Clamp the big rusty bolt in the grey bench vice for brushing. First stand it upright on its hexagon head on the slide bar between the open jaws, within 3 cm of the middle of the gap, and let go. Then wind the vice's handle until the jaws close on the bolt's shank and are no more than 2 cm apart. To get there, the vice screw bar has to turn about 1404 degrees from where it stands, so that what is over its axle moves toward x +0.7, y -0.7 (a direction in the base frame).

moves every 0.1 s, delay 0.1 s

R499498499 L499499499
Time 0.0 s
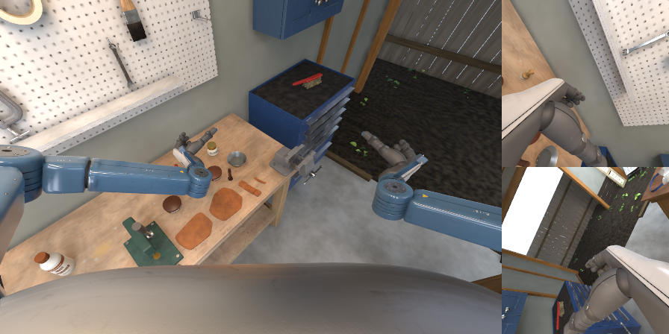C552 R617632384491505599593536506136t521485675i530648677m506649678r482650673l460647646e672588256 L445659419529501596587458475137t521515675i530352677m506351678r482350673l460353646e367594320

Ri499500500m500497500
Ri497500500m500473498r500485502l500497502
Ri494500500m501437479r501441491l502469509
R498499498i493500499m502423446r502416458l509424494
Rm503444439r503429424l511413455
Rm502476456r501467433l506445432
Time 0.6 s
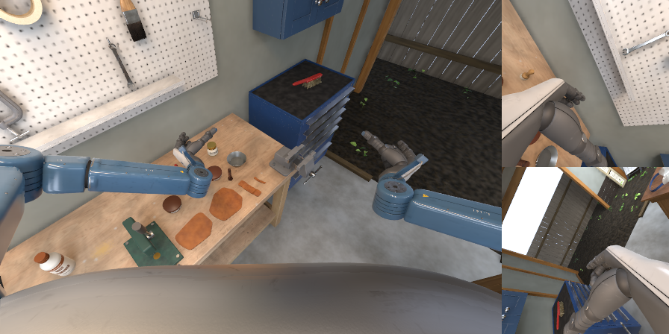C552 R617632383491505599593536506100t521484675i523644678m507567629r484563631l468571639e672588256 L445659419529501596587458475137t521515675i530352677m506351678r482350673l460353646e367594320

Rm501495483r501494464l502484451
Rm500498491l501501481
Ri499501500m500500493r501500498l501501494
R494501500500499499500t500503501i499498500r501500499l501501495
R486506502499497498500t500507501i500494500l500501496
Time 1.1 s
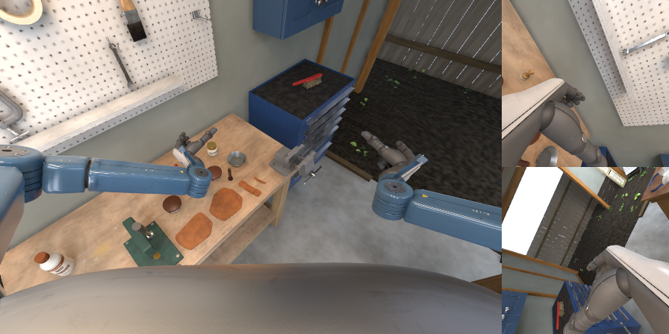C552 R616633384491505599593536507096t521485675i521643678m509562606r486557594l470555586e672589256 L445659419529501596587458475137t521515675i530352677m506351678r482350673l460353646e367594320

R475512504497495496500t500510501i500491500
R464518506496493494500t500511501i500491500
R456522508495491493500t500510500i500490500
R452524510495490493500t500510500i500490500
R452525510495489493500t500511500i500489500
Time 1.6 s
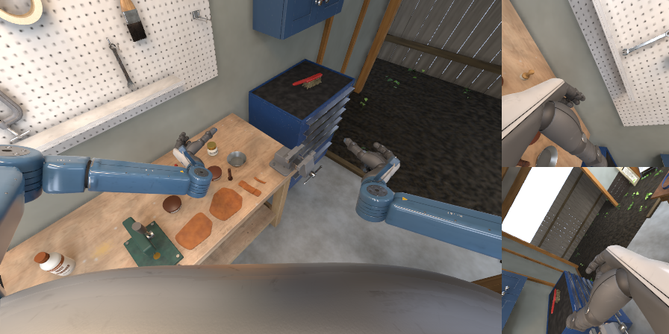C552 R599643388480514597595527516072t522501677i521627678m509562605r486557594l470555585e666601262 L445659419529502596587458475137t521515675i530352677m506351678r482350673l460353646e368594320

R451526509494489492500t500511500i500490500
R453524508494489492500t500511500i500489500
R453523509494490493500t500510500i500489500
R456523508495490493500t500510500i500489500e482509531
R457522508495490493500t500510500i500489500e484496542
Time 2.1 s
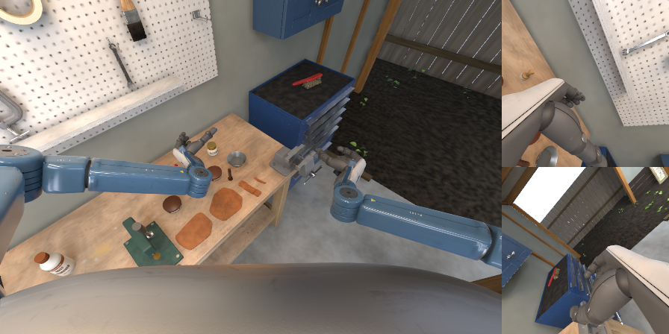C552 R575657393466526590594517531047t522517677i521610678m509562605r486557594l470555585e656612273 L445658419529501596587458475137t521515675i530352677m506351678r482350673l460353646e368594320

R459520509495491493500t500510500i500495500e484487549
R457522510494490493500t500510500i500495500e480486551
R455522510494490493500t500503499i500494499r500500499l500500499e476484553
R453524510493489493500t500499500i500499500e472483554 L499499498
R452524509493489492500t500501500i500499500l501500500e467482555
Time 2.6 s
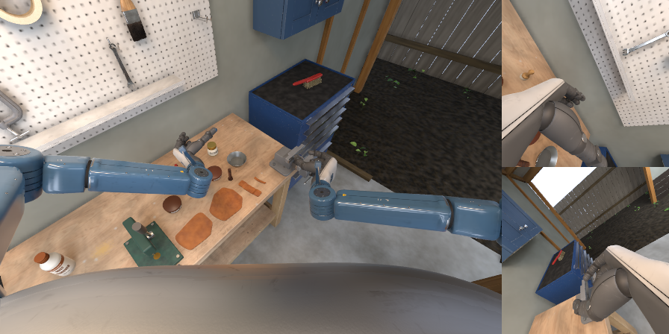C552 R552669398455538581589510545033t522527676i522601678m509562605r486557593l469555584e646606297 L445659419529501596587458475137t521515675i530352677m506351678r482350673l460353646e368594320

R451525510493489492500t500503500i500498500l501500500e463482554
R451525510493490492500t501514498i501487498m500500497r500501497l501501497e458481553
R451525511493490492500t500502500i499500500m500500501r500500501l500500501e455481550
R451524511493489491500m500500501l500500501e452480547
R452524510493489491500t499495501i499507501e449480544
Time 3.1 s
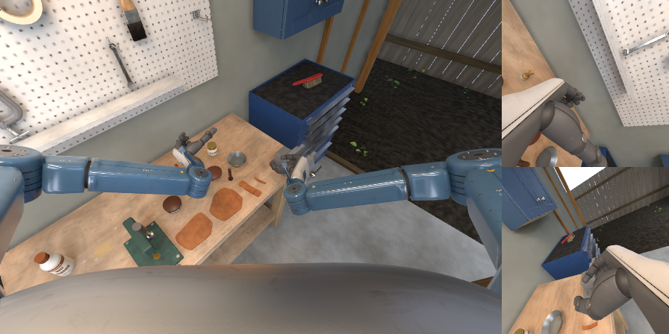C552 R528684404448552568580504560026t522533676i522600678m509561605r486557593l470555585e625597322 L445659419529501596587458475137t521515675i530352677m506351678r482350673l460353646e368594319

R452524510493490491500e444480542
R451525510493490491500e439480539
R450525511493490491500e436480535
R451525511493490492500e433480530
R452525510493490492500e430481526
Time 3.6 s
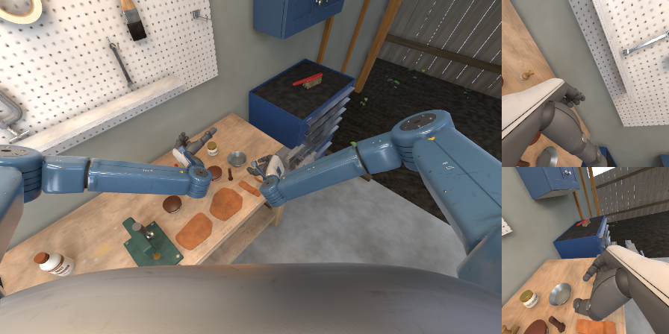C552 R503698410445565552569500573029t521531677i522602678m509562605r486557594l470556585e596588340 L445659419529501596587458475137t521515675i530352677m506351678r482350673l460353646e368594319

R454523510494490491500e428481521
R456521509494491491500e430484515
R464516507495493493500e440487509
R474512504496495495500e453492505
R488507501498497497500e473496502
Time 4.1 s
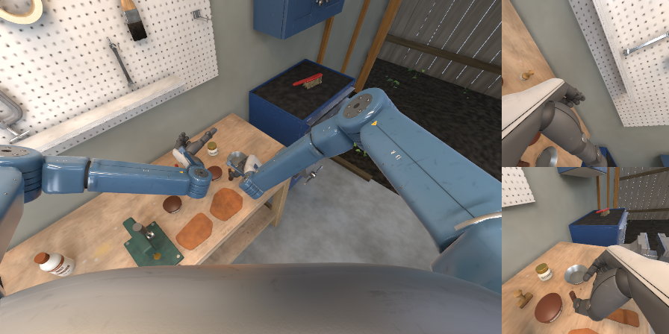C552 R483709414446575538557500582029t521531677i522602678m509562605r486557594l470556585e567581347 L445659418529501596587458475137t521515675i530352677m506351678r482350673l460353646e369594319

R497501500499499498500e489499500
Re497501499
hold
R501500497
hold
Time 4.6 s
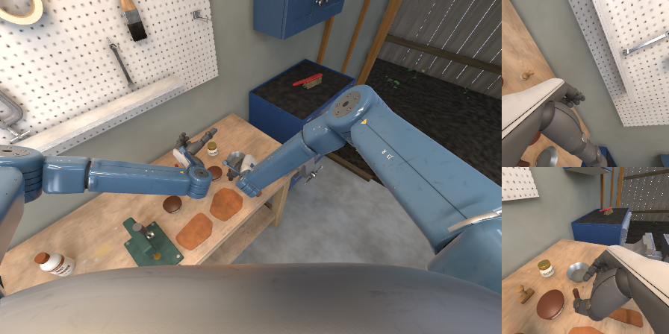C552 R482710414447576537557500583029t521531677i522602678m509562605r486557594l470556585e564581348 L445659419529501596587458475137t521515675i530352677m506351678r482350673l460353646e368595319

hold
R501498497
hold
hold
hold
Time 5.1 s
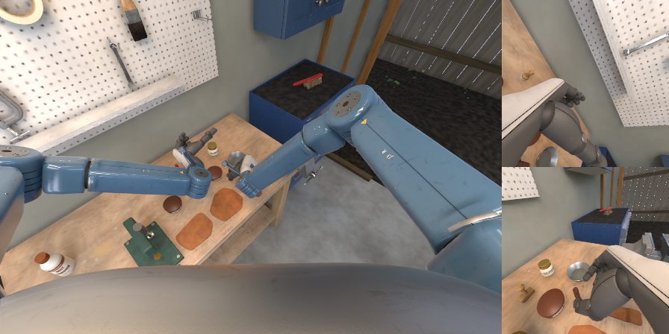C552 R482710414447576537557500582029t521531677i522602678m509562605r486557594l470556585e564581348 L445659419529501596587458475137t521515675i530352677m506351678r482350673l460353646e368595319

hold
hold
R496506503t500504500i500498500
R492513507t500506500i500494500
R489517510500499500500t500506500i500491500
R491514511t500505500i500495500e482516495
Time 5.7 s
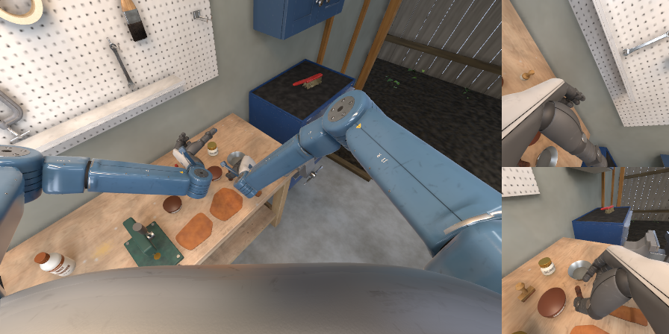C552 R479715417446576536556500583022t522536677i522597678m509561605r486557594l470556585e561585347 L445659419529501596587458475137t521515675i530352677m506351678r482350673l460353646e368595319

R494509506t500504500i500495500e486511496
Rt500504500i500496500e492506498
Rt500501500i500498500
Rt500506498i500493498m500500498r500500498l500500498
Rt499502500i499497500m500501500r499500500l501500500
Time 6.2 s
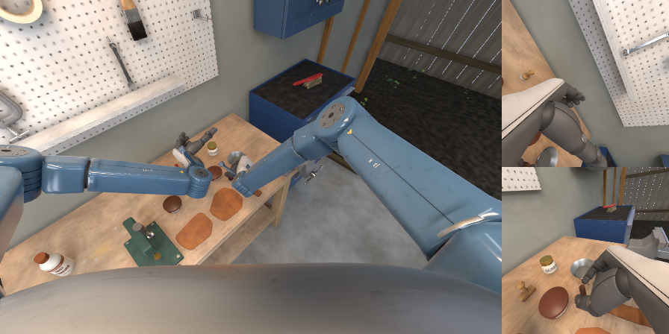C552 R477717418446576536556500583014t522541676i522591678m509561605r486557594l470556585e558587346 L445658418529501596587458475137t521515675i530352677m506351678r482350673l460353646e368594319

Rt500503500i500496500m500500501
Rt500501501i500498501r500500501l500500501
Rt500503500i500495500
Rt500504500i500495500
R501498499500500501500t500504500i501494500
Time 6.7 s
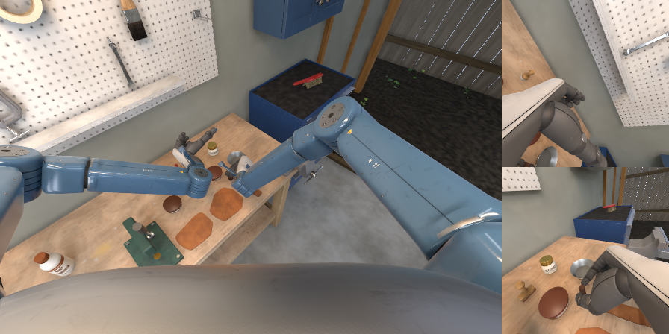C552 R477717418447576536556500583006t522546676i522585678m509561606r486557594l469555585e558587346 L445659419529501596587458475137t521515675i530352677m506351678r482350673l460353646e368594319

Rt500504500i501495500
Rt500504500i501494500
Rt500503499i500496498m500500499
Rt500509497i501490496m500500496r500501497l501500497
Rt502516494i503484493m500499495r500500496l501501496
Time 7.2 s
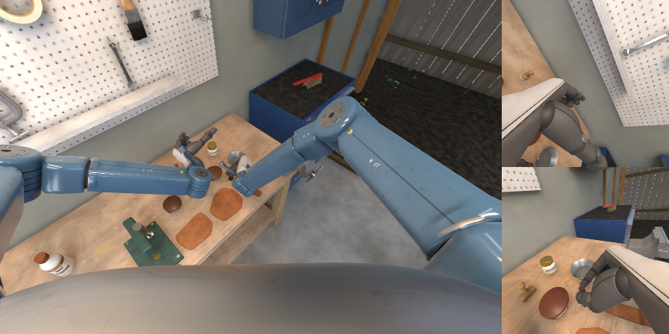C552 R477717418446576536556500583002t521548676i523581678m509562605r486557593l470556584e558587346 L445658419529501596587458475137t521515675i530352677m506351678r482350673l460353646e368594319

Rt502518494i503482494m500500495r500500496
Rm500500495r500500496l501501496
Rm500500495r500500496
Rm500500496r500500496l501501497
Rm500500496r500501496l500501497
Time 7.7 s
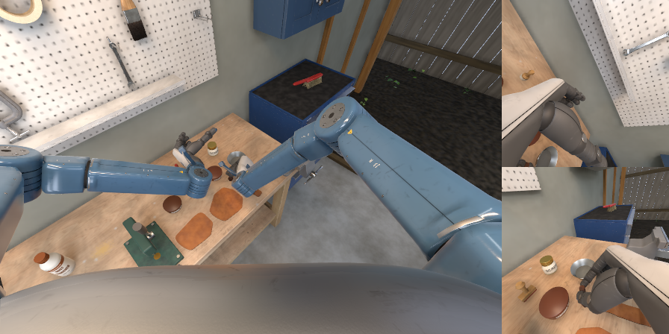C552 R477717418446576536556500583000t521549676i523580678m509562597r486557587l470557578e558587346 L445658418529501596587458475137t521515675i530352677m506351678r482350673l460353646e368594319

Rm500500496r500501496l500501497
hold
Rm500500496r499501496l500501497
hold
Rm500501497r499501497l500501497
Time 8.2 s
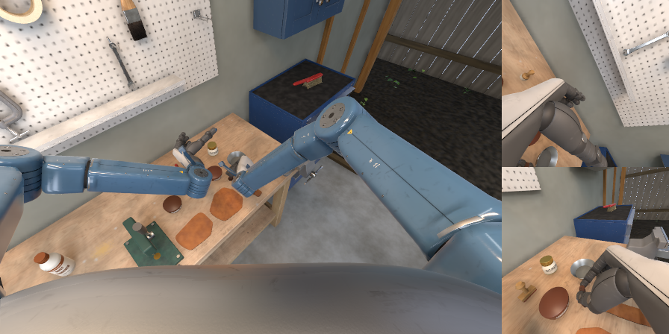C552 R477717418446576536556500583000t521549676i523580678m509562591r486558581l469559574e558587346 L445658418529501596587458475137t521515675i530352677m506351678r482350673l460353646e368594319

R503498499t503517495m500502498r500502498
hold
hold
hold
hold
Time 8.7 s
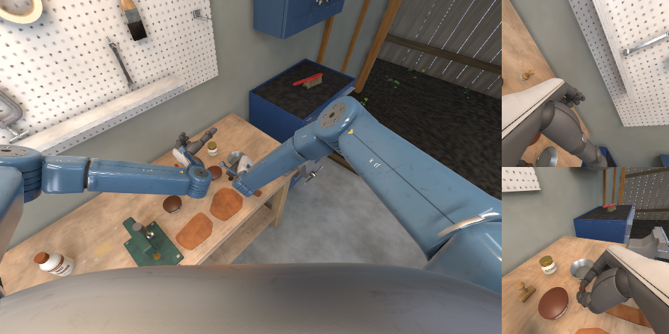C552 R478717418446576536556500583001t521549676i523580678m509564589r486560579l469559572e558587346 L445658418529501596587458475137t521515675i530352677m506351678r482350673l460353646e368594319

R504489499500501500500
R507478500500502500500
R512462501500504500500e507468508
R515453501500505500500e509459509
R518444502500506500500e512453509
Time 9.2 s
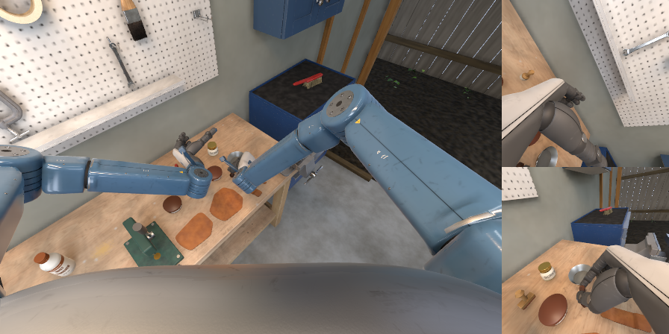C552 R481705419448576539560500580001t521549676i523580678m509564589r486560579l469559572e562576349 L445659418529501596587458474137t521515675i530352677m506351678r482350673l460353646e369595319

R521445502499506499500e515453507
R529449503499507499500e518458505
R537456505500507500500e525463502
R548469506500507500500
R554479508500507500500
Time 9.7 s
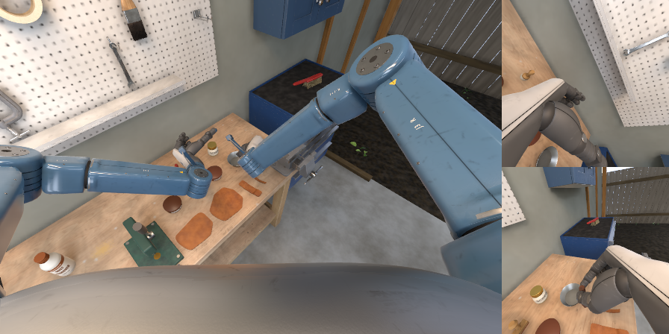C552 R497682421453576545569499572001t521549676i523580678m509564589r486560579l469559572e574554351 L445659419529501596587458475137t521515675i530352677m506351678r482350673l460353646e369594319

R559490508500507500500
R559495508500507501500
R559498508500506500500
R559499507500506500500
R558497508500506500500
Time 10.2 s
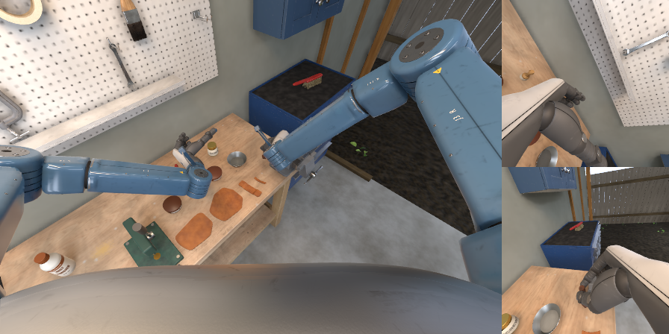C552 R526679426458576550577500564001t521549676i523580678m509564589r486560579l469559572e591550347 L445659418529501596587458475137t521515675i530352677m506351678r482350673l460353646e368594319

R559499508500507500500
R558499508500507499500
R558499507500507499500e530503490
R556499507500506500500e533505488
R553500507500506500500e530506488
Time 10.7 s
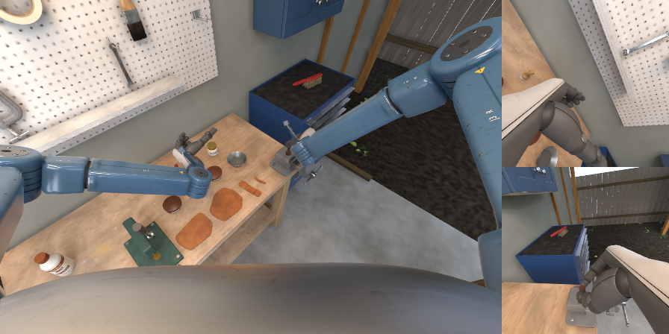C552 R555679430464576554584500555001t521549676i523580678m509564589r486560579l469559572e608548342 L445658418529502596587458475137t521515675i530352677m506351678r482350673l460353646e368594319

R542503506501505500500e519507492
R528505503501504499500e510511496
R513504500e501510500
Re496507502
R499499499
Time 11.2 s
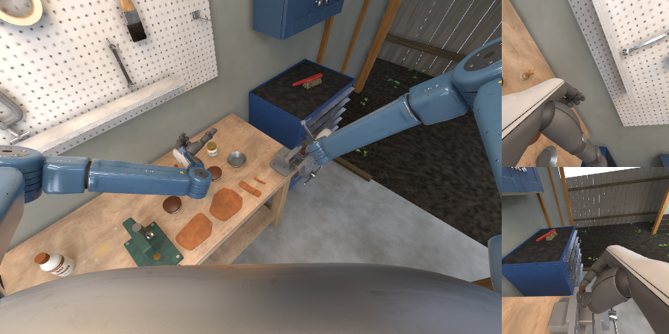C552 R568682432468576556586499551001t521549676i523580678m509564589r486560579l469559572e614551339 L445659418529501596587458474137t521515675i530352677m506351678r482350673l460353646e368595319

hold
hold
hold
hold
R499499498
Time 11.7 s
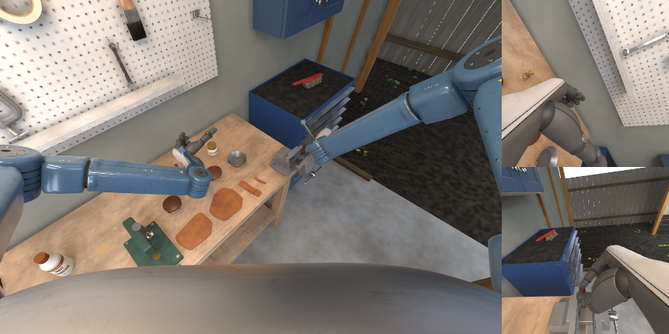C552 R568682432468576556586499550001t521549676i523580678m509564589r486560579l469559572e614551339 L445658418529501596587458475137t521515675i530352677m506351678r482350673l460353646e368594319

hold
hold
hold
R498506498500500501500
R497515497
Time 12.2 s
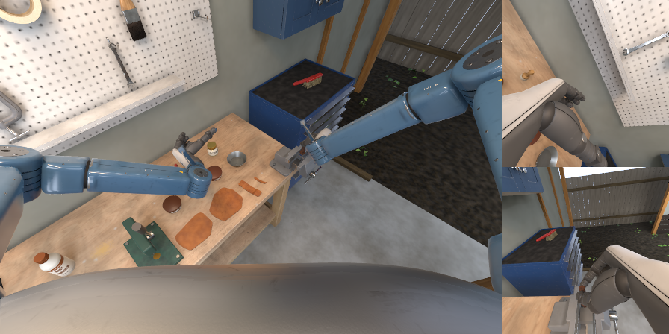C552 R567682432468576556586500550001t521549676i523580678m509564589r486560579l469559572e614551339 L445658418529501596587458475137t521515675i530352677m506351678r482350673l460353646e368594319

R497527497t504517495r499501500
R499533498
R500533498
R501527498
R500519498
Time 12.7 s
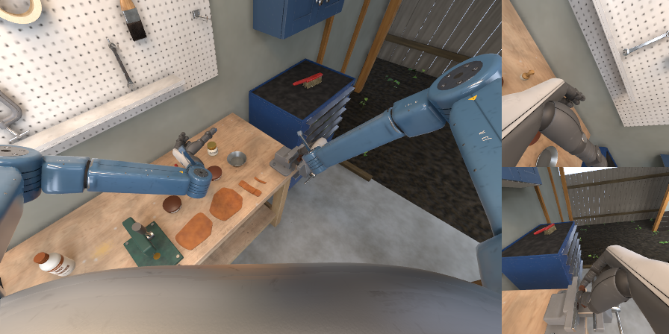C552 R567698432467576556586500551001t522549676i523580678m509564589r485561579l469559572e609564340 L445658418529502596587458475137t521515675i530352677m506351678r482350673l460353646e368594319

R501513497
R500505498
R500501498
hold
hold
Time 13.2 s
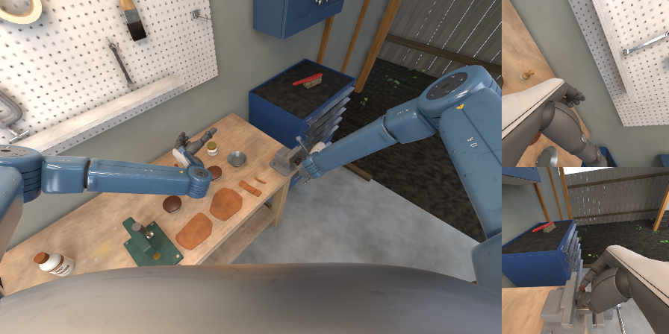C552 R567701432467576556586500550001t522549676i523580678m509564589r485561579l469559572e608567341 L445658419529501596587458475137t521515675i530352677m506351678r482350673l460353646e368594319

Rt502513496i502487495
Rt501504499i501496499
Rt500499500i500501500
hold
Ri500501500
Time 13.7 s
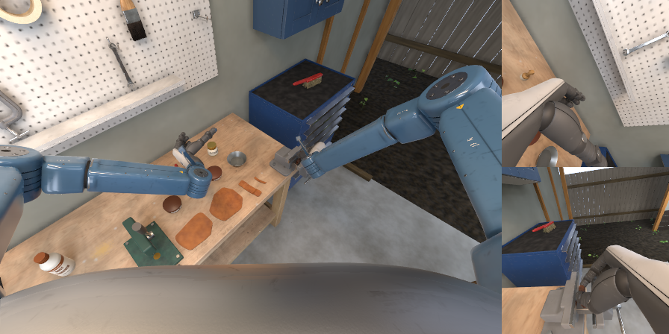C552 R567701431467576556586500550004t522547676i523581678m509564589r485561579l469559572e608567341 L445658419529501596587458475137t521515675i530352677m506351678r482350673l460353646e368594319

Rt500499500i500501500
Rt500497500i499503500
Rt499494500i498508499m500498504r500499502l501498503
Rt499494500m500497506r500499505l500498505
Rt499497500i499506500m500499511r501496507l501496506
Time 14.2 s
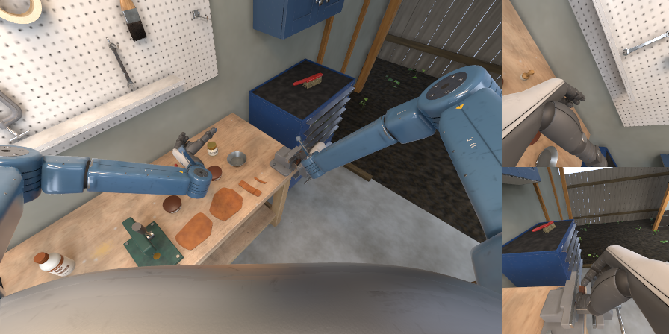C552 R567702431467576556586500550012t522542676i522588677m509562593r486559582l469557575e608567341 L445658419529501596587458475137t521515675i530352677m506351678r482350673l460353646e368594319

R500497499t500499500m500500508r501498508l500498507
R500492499t500496500i500504500m499500507r500500506l501500505
R501485499t500497500m499499504r499500506l501500505
R501477498t500498500i500503500m499500503r499500503
R500473497m500501503r500500503
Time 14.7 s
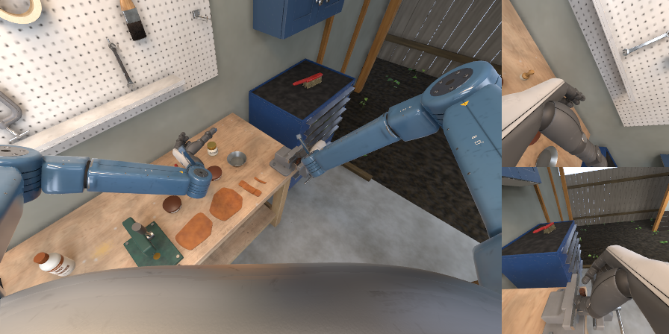C552 R567697431467576556586500550017t521538676i522593678m509561603r486557592l470555583e610563341 L445658418529501596587458475137t521515675i530352677m506351678r482350673l460353646e368594319

R500474496m500501502r500500502l500500501
R500481496
R500490497
hold
R500499498
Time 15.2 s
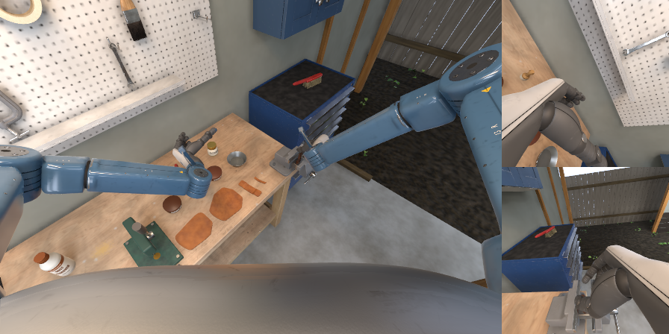C552 R567689431467576556586500550019t521538676i522594678m509562605r486557594l469555584e612556340 L445658419529501596587458475137t521515675i530352677m506351678r482350673l460353646e368594319

hold
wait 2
Rt500501500i499501500
Rt521507501i500516501m499499506r500499502
Rt555534489i501551497m497513543r499500524l501497507
Rt570561467i506582480m495573572r495538568l496510540
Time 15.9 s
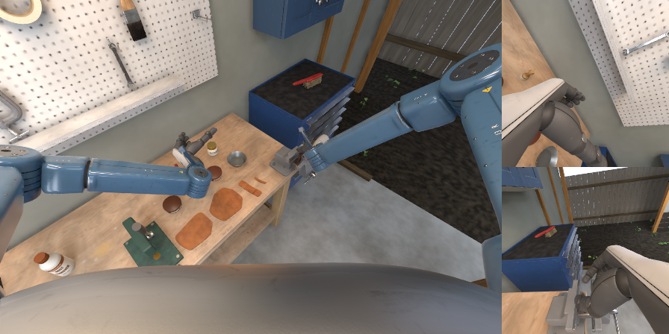C552 R567689430467576556586500550019t533542677i522604679m508561610r486557595l469555584e612556340 L445658419529501596587458475137t521515675i530352677m506351678r482350673l460353646e368594319

Rt550580445i511582466m495636545r488611565l481559563
Rt504580437i512551471m500635499r491639522l470610534
Rt483552458i510522483r494608477l477606496
Rt488522481i506510491m503524483r501535482l493556480
Rt495501502i504500500m501497501r501504496l499512490
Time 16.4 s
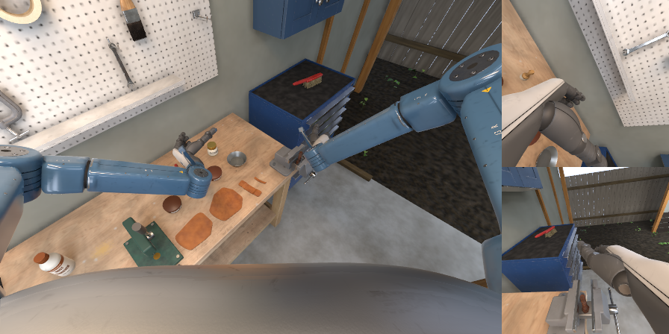C552 R567689430467576556586500550037t583645606i536696646m505710653r475697647l442664631e612556340 L445658419529501596587458475137t521515675i530352677m506351678r482350673l460353646e368594319

Rt497488515i504488510m501430528r502466521l500490508
Rt485479523i503469523m501363498r506393512l510442520
Rt472472522i502464524m501364441r509362457l523394490
Rt469479514i501474516m501419418r508400421l524402446
Rt480488504i500486507r504464429l524450435
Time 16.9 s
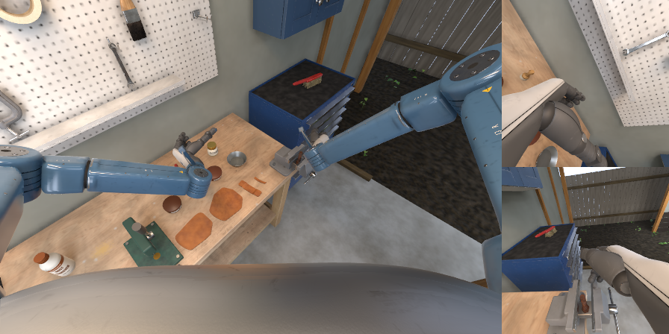C552 R567689430467576556586500551000t561621632i541665668m507562630r484564638l450575638e612556340 L445658419529501596587458475137t521515675i530352677m506351678r482350673l460353646e368594319

Rt491495501i500494503m500498483l509492461
Rt498496502i500497501m500500491r500500493l500500488
Rt499497501m500502493r500500497l500500496
R503502494501499503500r500500497l500500497
R505506488502498506500t499499499r500500497l500500497
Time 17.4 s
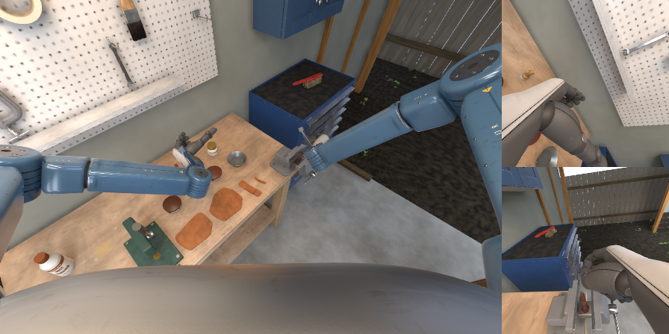C552 R567689430467576556586500551000t547611635i541656672m507557592r486552587l469552581e613557340 L445658419529501596587458475137t521515675i530352677m506351678r482350673l460353646e368594319

R510512478503496510500r500501497e532523482
R512514472505494514500l500501498e550534468
R516517468506493517500e554541461
R516518467507493519500r500501499e553545454
R514518466507493519500e549545450 L501498499
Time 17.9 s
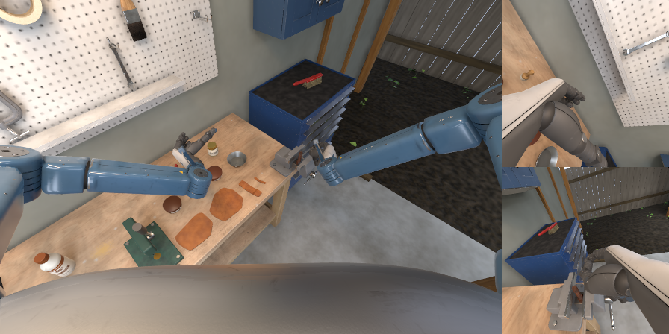C552 R570696419448564557581513558000t546611634i541656672m507557591r486553584l469553578e635571324 L445659418529501596587458474137t521515675i530352677m506351678r482350673l460353646e367594319

R515518465506493519500e542543450
R514518466507492519500e532540454
R514518467507492519500e523538459
R513519467506493518500e515535466
R512517469505494517500e509529473
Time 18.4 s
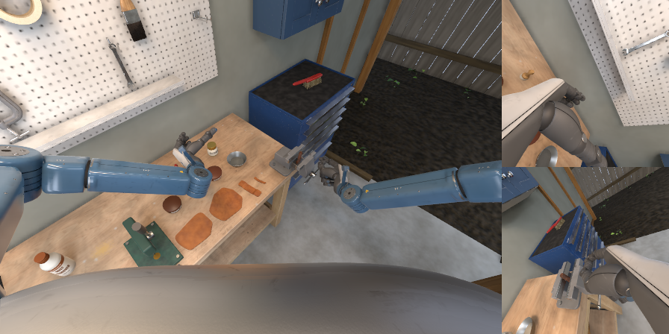C552 R576704403426538555566529569000t546611634i541656672m507557591r486554583l469553578e650590302 L445658419529502596587458474137t521515675i530352677m506351678r482350673l460353646e367594320

R509514474504495514500
R506509481504496510500
R502504490
R500501496501499502500
hold
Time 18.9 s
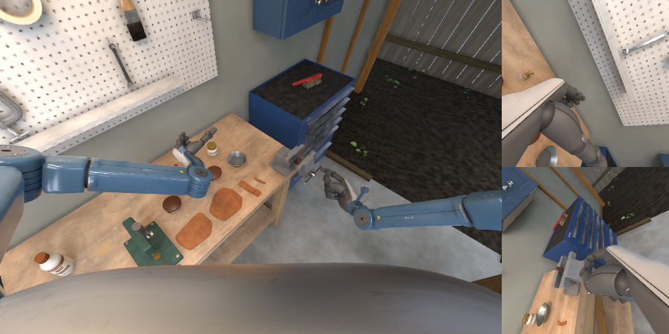C552 R579709394417521552556535575000t546611634i541656672m507557591r486554583l469553578e651597297 L445658419529501596587458475137t521515675i530352677m506351678r482350673l460353646e367594320

hold
hold
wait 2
R499498500
hold
hold
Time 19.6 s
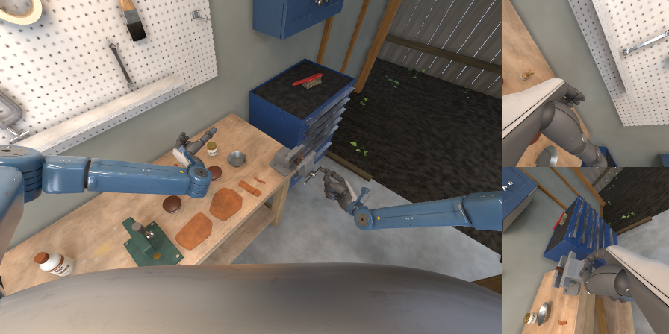C552 R579709394417521552556536575000t546611634i541656672m507557591r486554583l469553578e651596297 L445658419529501596587458475137t521515675i530352677m506351678r482350673l460353646e367594320

hold
R494498505
R490499512
R488501521
R492506524
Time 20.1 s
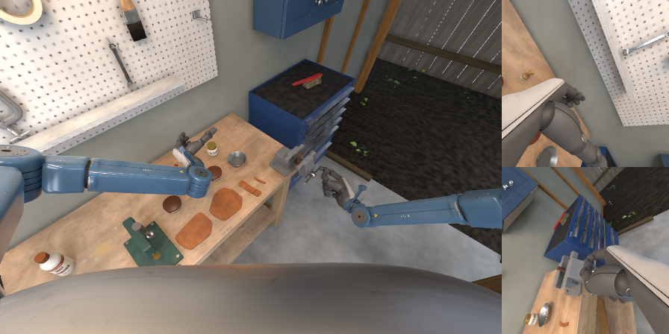C552 R576709399417521551555536575000t546611634i541656672m507557591r486554583l469553578e648598300 L445658419529501596587458475137t521515675i530352677m506351678r482350673l460353646e367594320

R499514525
R507523522
R508538515e468529514
R503549505e461538512
R489551489e462541505
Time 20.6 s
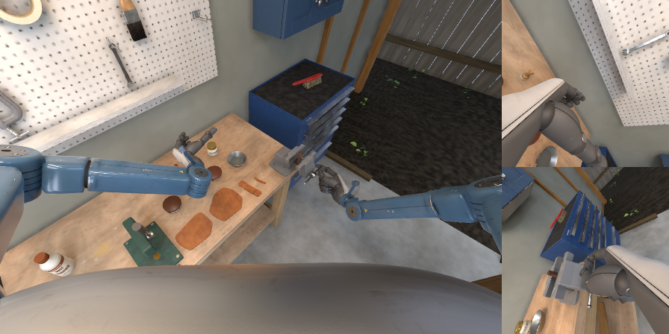C552 R578723409416520551555535576000t546611634i545654673m507557591r486554583l469553578e636609306 L445658419529502596587458475137t521515675i530352677m506351678r482350673l460353646e367594319

R478546474
R466530463i496501500
R461511456i494497502
R462486457i493495503
R468466463i493492504e523480495
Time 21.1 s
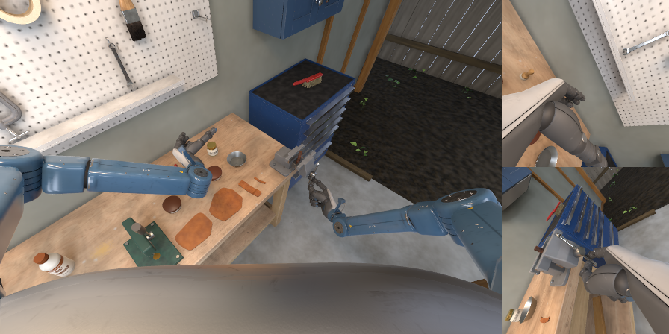C552 R564734394417522552556535575000t546611634i542668667m507557591r486554583l469553578e632618301 L445659418529502596587458475137t521515675i530352677m506351678r482350673l460353646e367594318

R480449479i495490505e527469499
R493442496i499488505e527464500
R510446515i503486506e524465500
R523457529i507485506e516471503
R532477540i508487505
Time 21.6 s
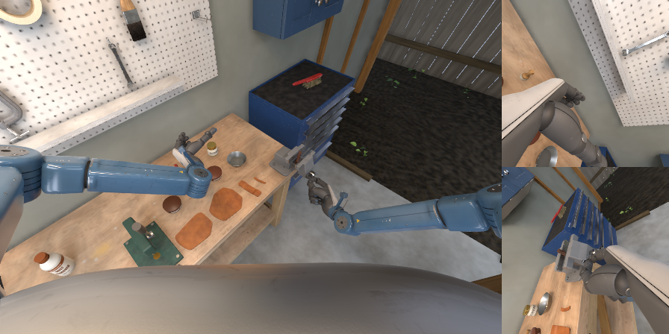C552 R564712395418522552556538573000t546611634i532652674m507557591r486554583l469553578e646602301 L445658419529501596587458474137t521515675i530352677m506351678r482350673l460353646e367594320

R536498543i508495502
R533523537i505497501
R523540527i505503499 L500500500
R507552510i503508498
R488557496i502517497e457543509
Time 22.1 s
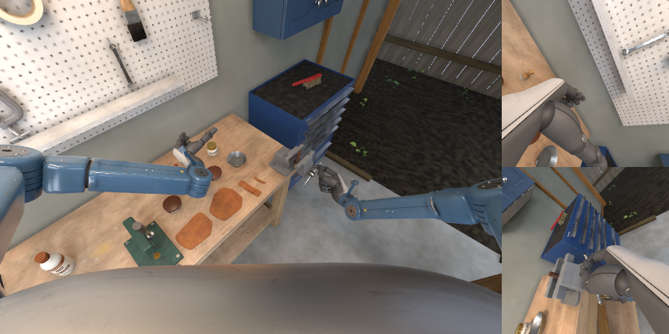C552 R579721410418520553557533575000t546610634i546628679m507557591r486554583l469553578e637610305 L445658420529501596587458474137t521515675i530352677m506351678r482350673l460353646e368595321

R469552481i499520496
R459538469i494518495
R453514460i491513497
R457490456i489506499
R467466463i490501501e524478496
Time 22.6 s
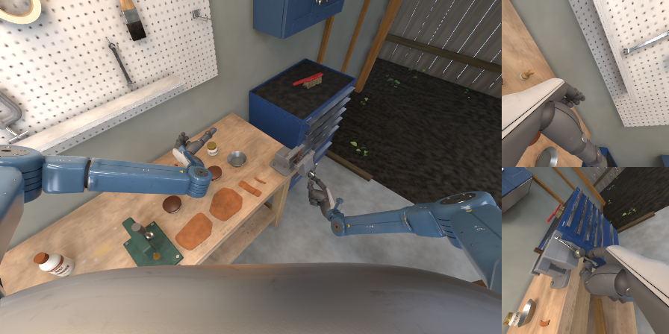C552 R564734396418522554558533575000t546611634i547671665m507557591r486554583l469553578e632619300 L445659419529502596587458475137t521515675i530352677m506351678r482350673l460353646e368594318

R477450475i490497502e527469499
R493442494i495493504e527464501
R508445511i497489506e525464501
R522458529i504485507 L498500500
R532473540i510484507
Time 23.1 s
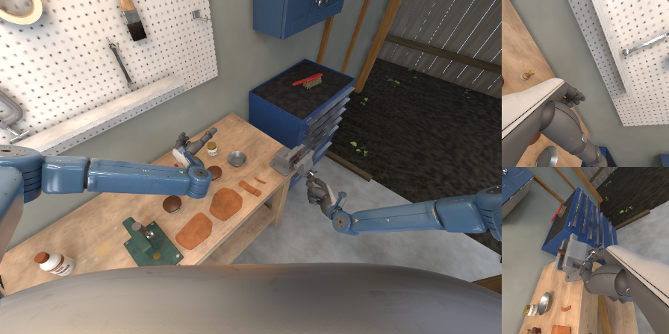C552 R563712395417522552556539573000t546611634i525662670m507557591r486554583l469553578e645603300 L445658419529501596587458474137t521515675i530352677m506351678r482350673l460353646e367594320

R536496545i514488505
R535518541i513498501
R525539528i509501500
R510551513i506506498e459538514
R490556497i502515497
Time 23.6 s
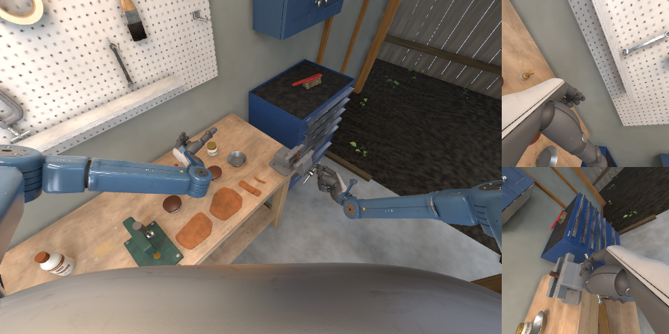C552 R578721411418520553557533575000t546611634i546631678m507557591r486554583l469553578e637610305 L445658420529501596587458474137t521515675i530352677m506351678r482350673l460353646e368595321

R472553483i499519496 L498501501
R461538469i497517495 L497501501
R454517460i493512496
R458490457i491506499
R465469461i491499502e522481495
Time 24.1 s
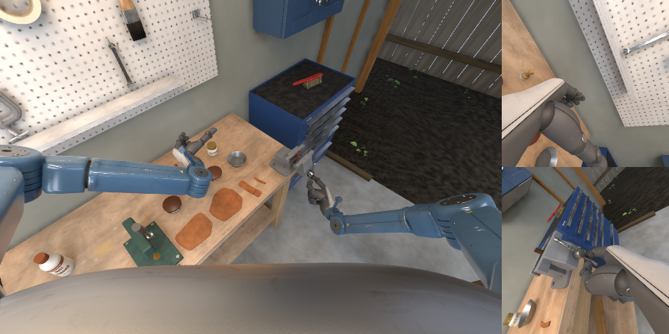C552 R563734397418522553557533575000t546611634i548671665m507557591r486554583l469553578e631620299 L445659419529502596587458475137t521515675i530352677m506351678r482350673l460353646e368594318

R477452475i491491505e527470499
R490444490i494488507e528466500
R507445510i498485508e525466501 L498499498
R520454526i501486507
R531473540i505488505
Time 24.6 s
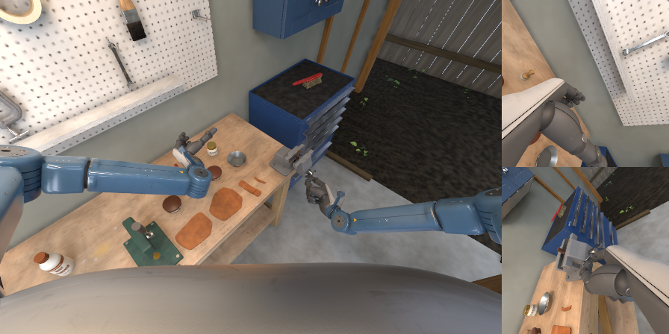C552 R561712396418522552556539573000t546611634i528658672m507557591r486554583l469553578e645604299 L445658419529501596587458474137t521515675i530352677m506351678r482350673l460353646e367594320

R536493545i508494502
R534519540i509498500
R527538530i508504498 L500500500
R512552513i508509497e459537514 L500500500
R493557499i506522495 L499500500
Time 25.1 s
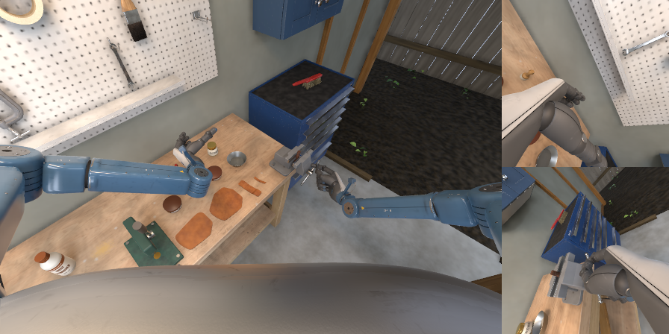C552 R577721412418520553557533575000t546611634i543632677m507557591r486554583l469553578e637611304 L445658420529501596587458474137t521515675i530352677m506351678r482350673l460353646e368595321

R474552483i505526494
R462540471i501516496
R457516461i497508497 L499499499
R458493456i494501500
R465468462i492498502e523482495
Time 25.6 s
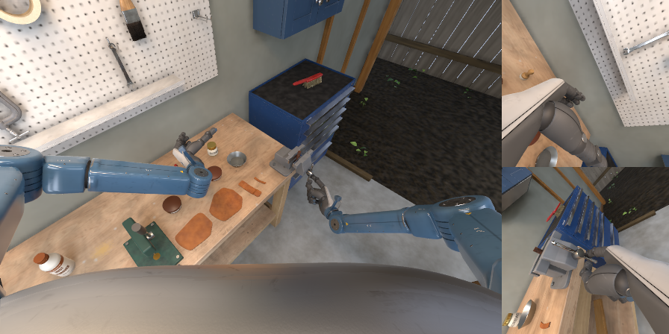C552 R562734399418521553557534575000t546611634i550672664m507557591r486554583l469553578e631621299 L445659418529502596587458475137t521515675i530352677m506351678r482350673l460353646e368594318

R475452472i491487508e527472498 L499496496
R491443490i492483510e528466500 L498497496
R505444507i498481510
R519455526i502482508
R529470539i506487504 L499501501
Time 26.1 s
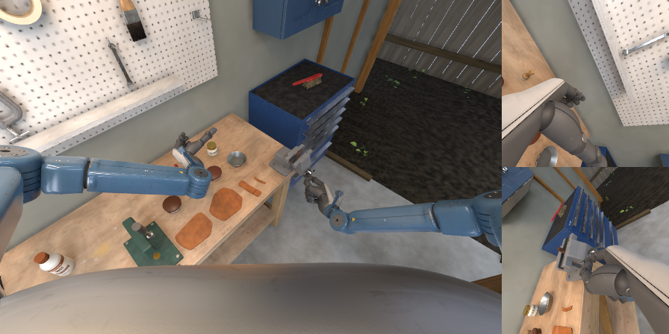C552 R560712397418522552556538573000t546611634i532655673m507557591r486554583l469553578e645606299 L445658419529501596587458474137t521515675i530352677m506351678r482350673l460353646e367594320

R535495544i508495501 L500501501
R536517540i507498500
R526537529i505501499e469526516
R515548517i504505499e461533515
R496551501i501513497
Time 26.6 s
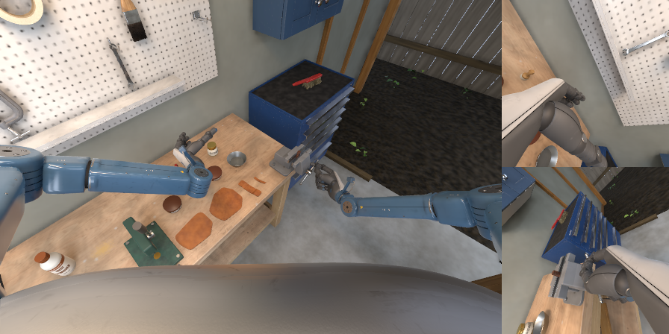C552 R576720413418520553557533575000t546611634i544630677m507557591r486554583l469553578e637612304 L445658420529501596587458474137t521515675i530352677m506351678r482350673l460353646e368595321

R483547492i499520496 L498500501
R480535488i497518495 L497501501
R481521488i495516496 L498499500
R489509490i494512496 L499498498
Ri494508497
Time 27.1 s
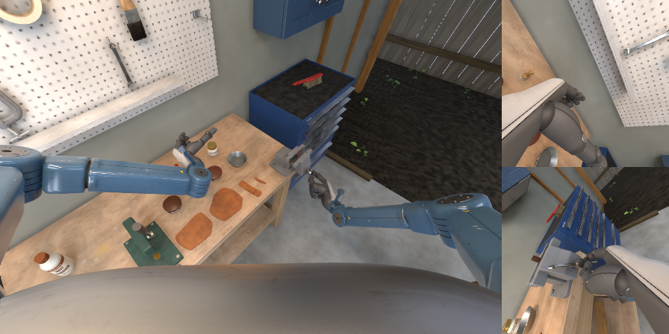C552 R570735408417521552556534575000t546611634i544660670m507557591r486554583l469553578e628622301 L445659419529502596587458475137t521515675i530352677m506351678r482350673l460353646e368594319

R500498495i493504499 L501497496
Ri495502499
R501499498i497500500 L501499499
R499500499i498497501 L499500500
R497501497i500497501
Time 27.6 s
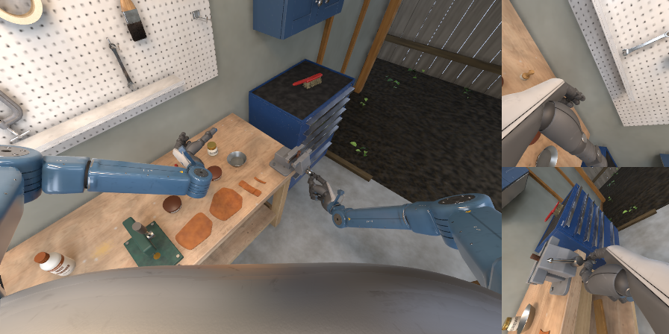C552 R569735408417521552556535575000t546611634i539666668m507557591r486554583l469553578e628622302 L445658419529501596587458474137t521515675i530352677m506351678r482350673l460353646e368595320

R495501495i500496502 L498499499
R495501494i500495502
R495501494i500494503
R494500494i500492504 L500499498
R494500494i500492504
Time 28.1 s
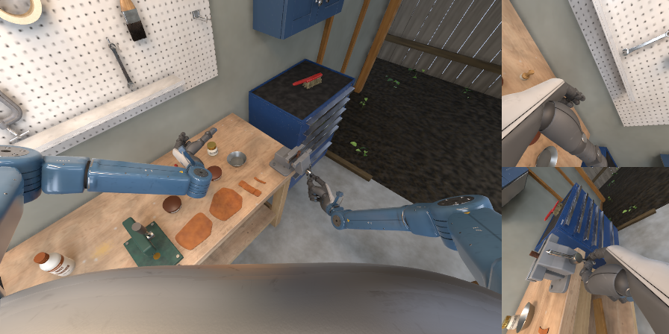C552 R568736406417522552556535575000t546611634i540663669m507557591r486554583l469553578e628623301 L445658419529501596587458475137t521515675i530352677m506351678r482350673l460353646e367594319

R494500495i500490505
R494500494i500489504
R493499494i500490504
R492499493i499488504
R491498493
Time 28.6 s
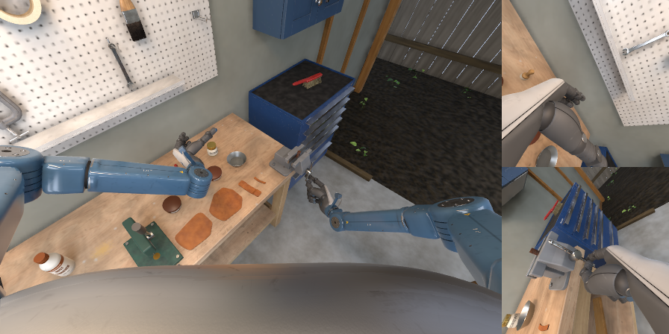C552 R566737404417521552556536575000t546611634i541660671m507557591r486554583l469553578e628623300 L445659419529502596587458475137t521515675i530352677m506351678r482350673l460353646e367595319

R491498492
R491498492i499487505
R491498491i499486505
R499498499500500500500i499484506
R500499501
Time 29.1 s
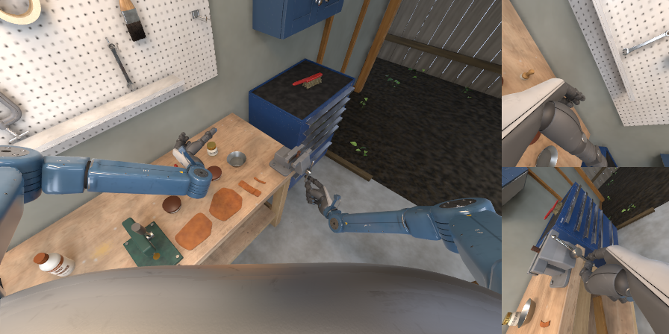C552 R565737403417521552556536575000t546611634i542660671m507557591r486554583l469553578e628623300 L445659418529502596587458475137t521515675i530352677m506351678r482350673l460353646e367594319

Ri498483506
hold
hold
Ri499487503
R499498497i499488503
R506497497501499500500
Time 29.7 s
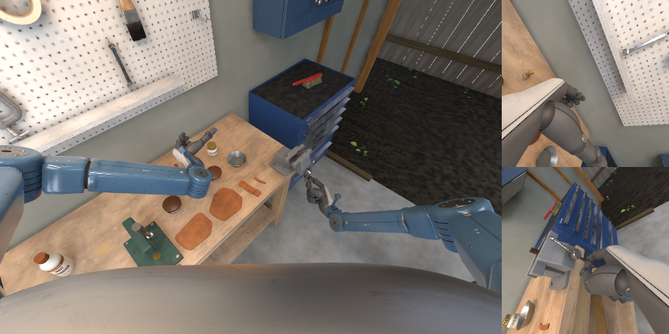C552 R566737404417521552556536574000t546611634i541654673m507557591r486554583l469553578e628623300 L445659419529502596587458475137t521515675i530352677m506351678r482350673l460353646e367595319

R516497491i499490503
R528497478
R533498469
R530498471i499500500 L500498498
R520498481i501509497
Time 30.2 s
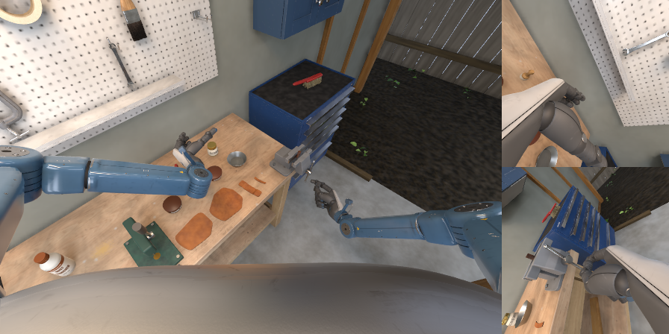C552 R578736395417521552556536575000t546611634i540645676m507557591r486554583l469553578e636620295 L445658419529501596587458474137t521515675i530352677m506351678r482350673l460353646e367595320

R509499490i501511497
hold
hold
hold
hold
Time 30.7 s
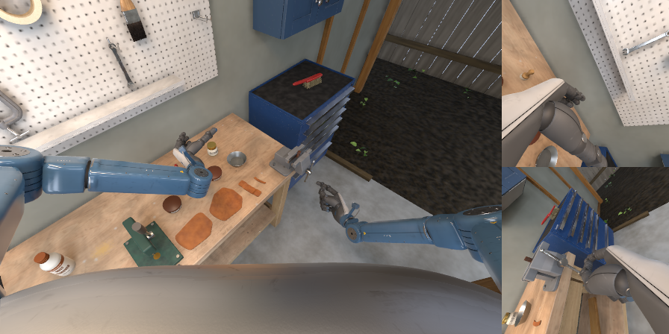C552 R581736393417521552556536575000t546611634i541656673m507557591r486554583l469553578e638620293 L445659419529502596587458475137t521515675i530352677m506351678r482350673l460353646e368595319

hold
hold
hold
hold
hold
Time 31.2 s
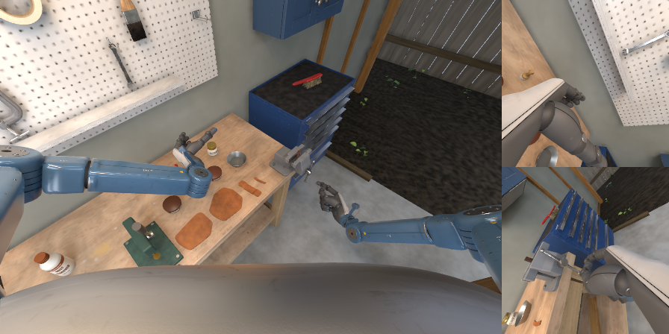C552 R581736393417521552556536575000t546611634i541656673m507557591r486554583l469553578e638620294 L445658419529501596587458475137t521515675i530352677m506351678r482350673l460353646e367595320

hold
hold
L499499498
hold
hold
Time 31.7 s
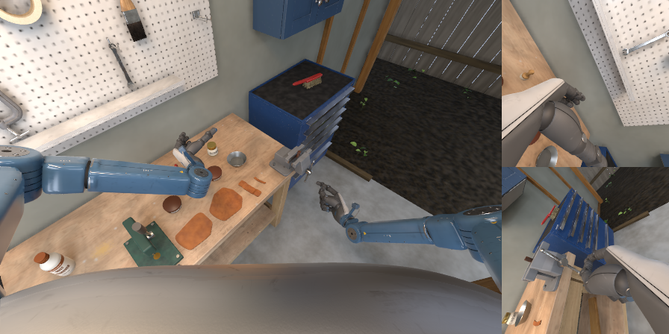C552 R581736393417521552556536575000t546611634i541656673m507557591r486554583l469553578e638620294 L445658419529501596587458475137t521515675i530352677m506351678r482350673l460353646e367595319

done
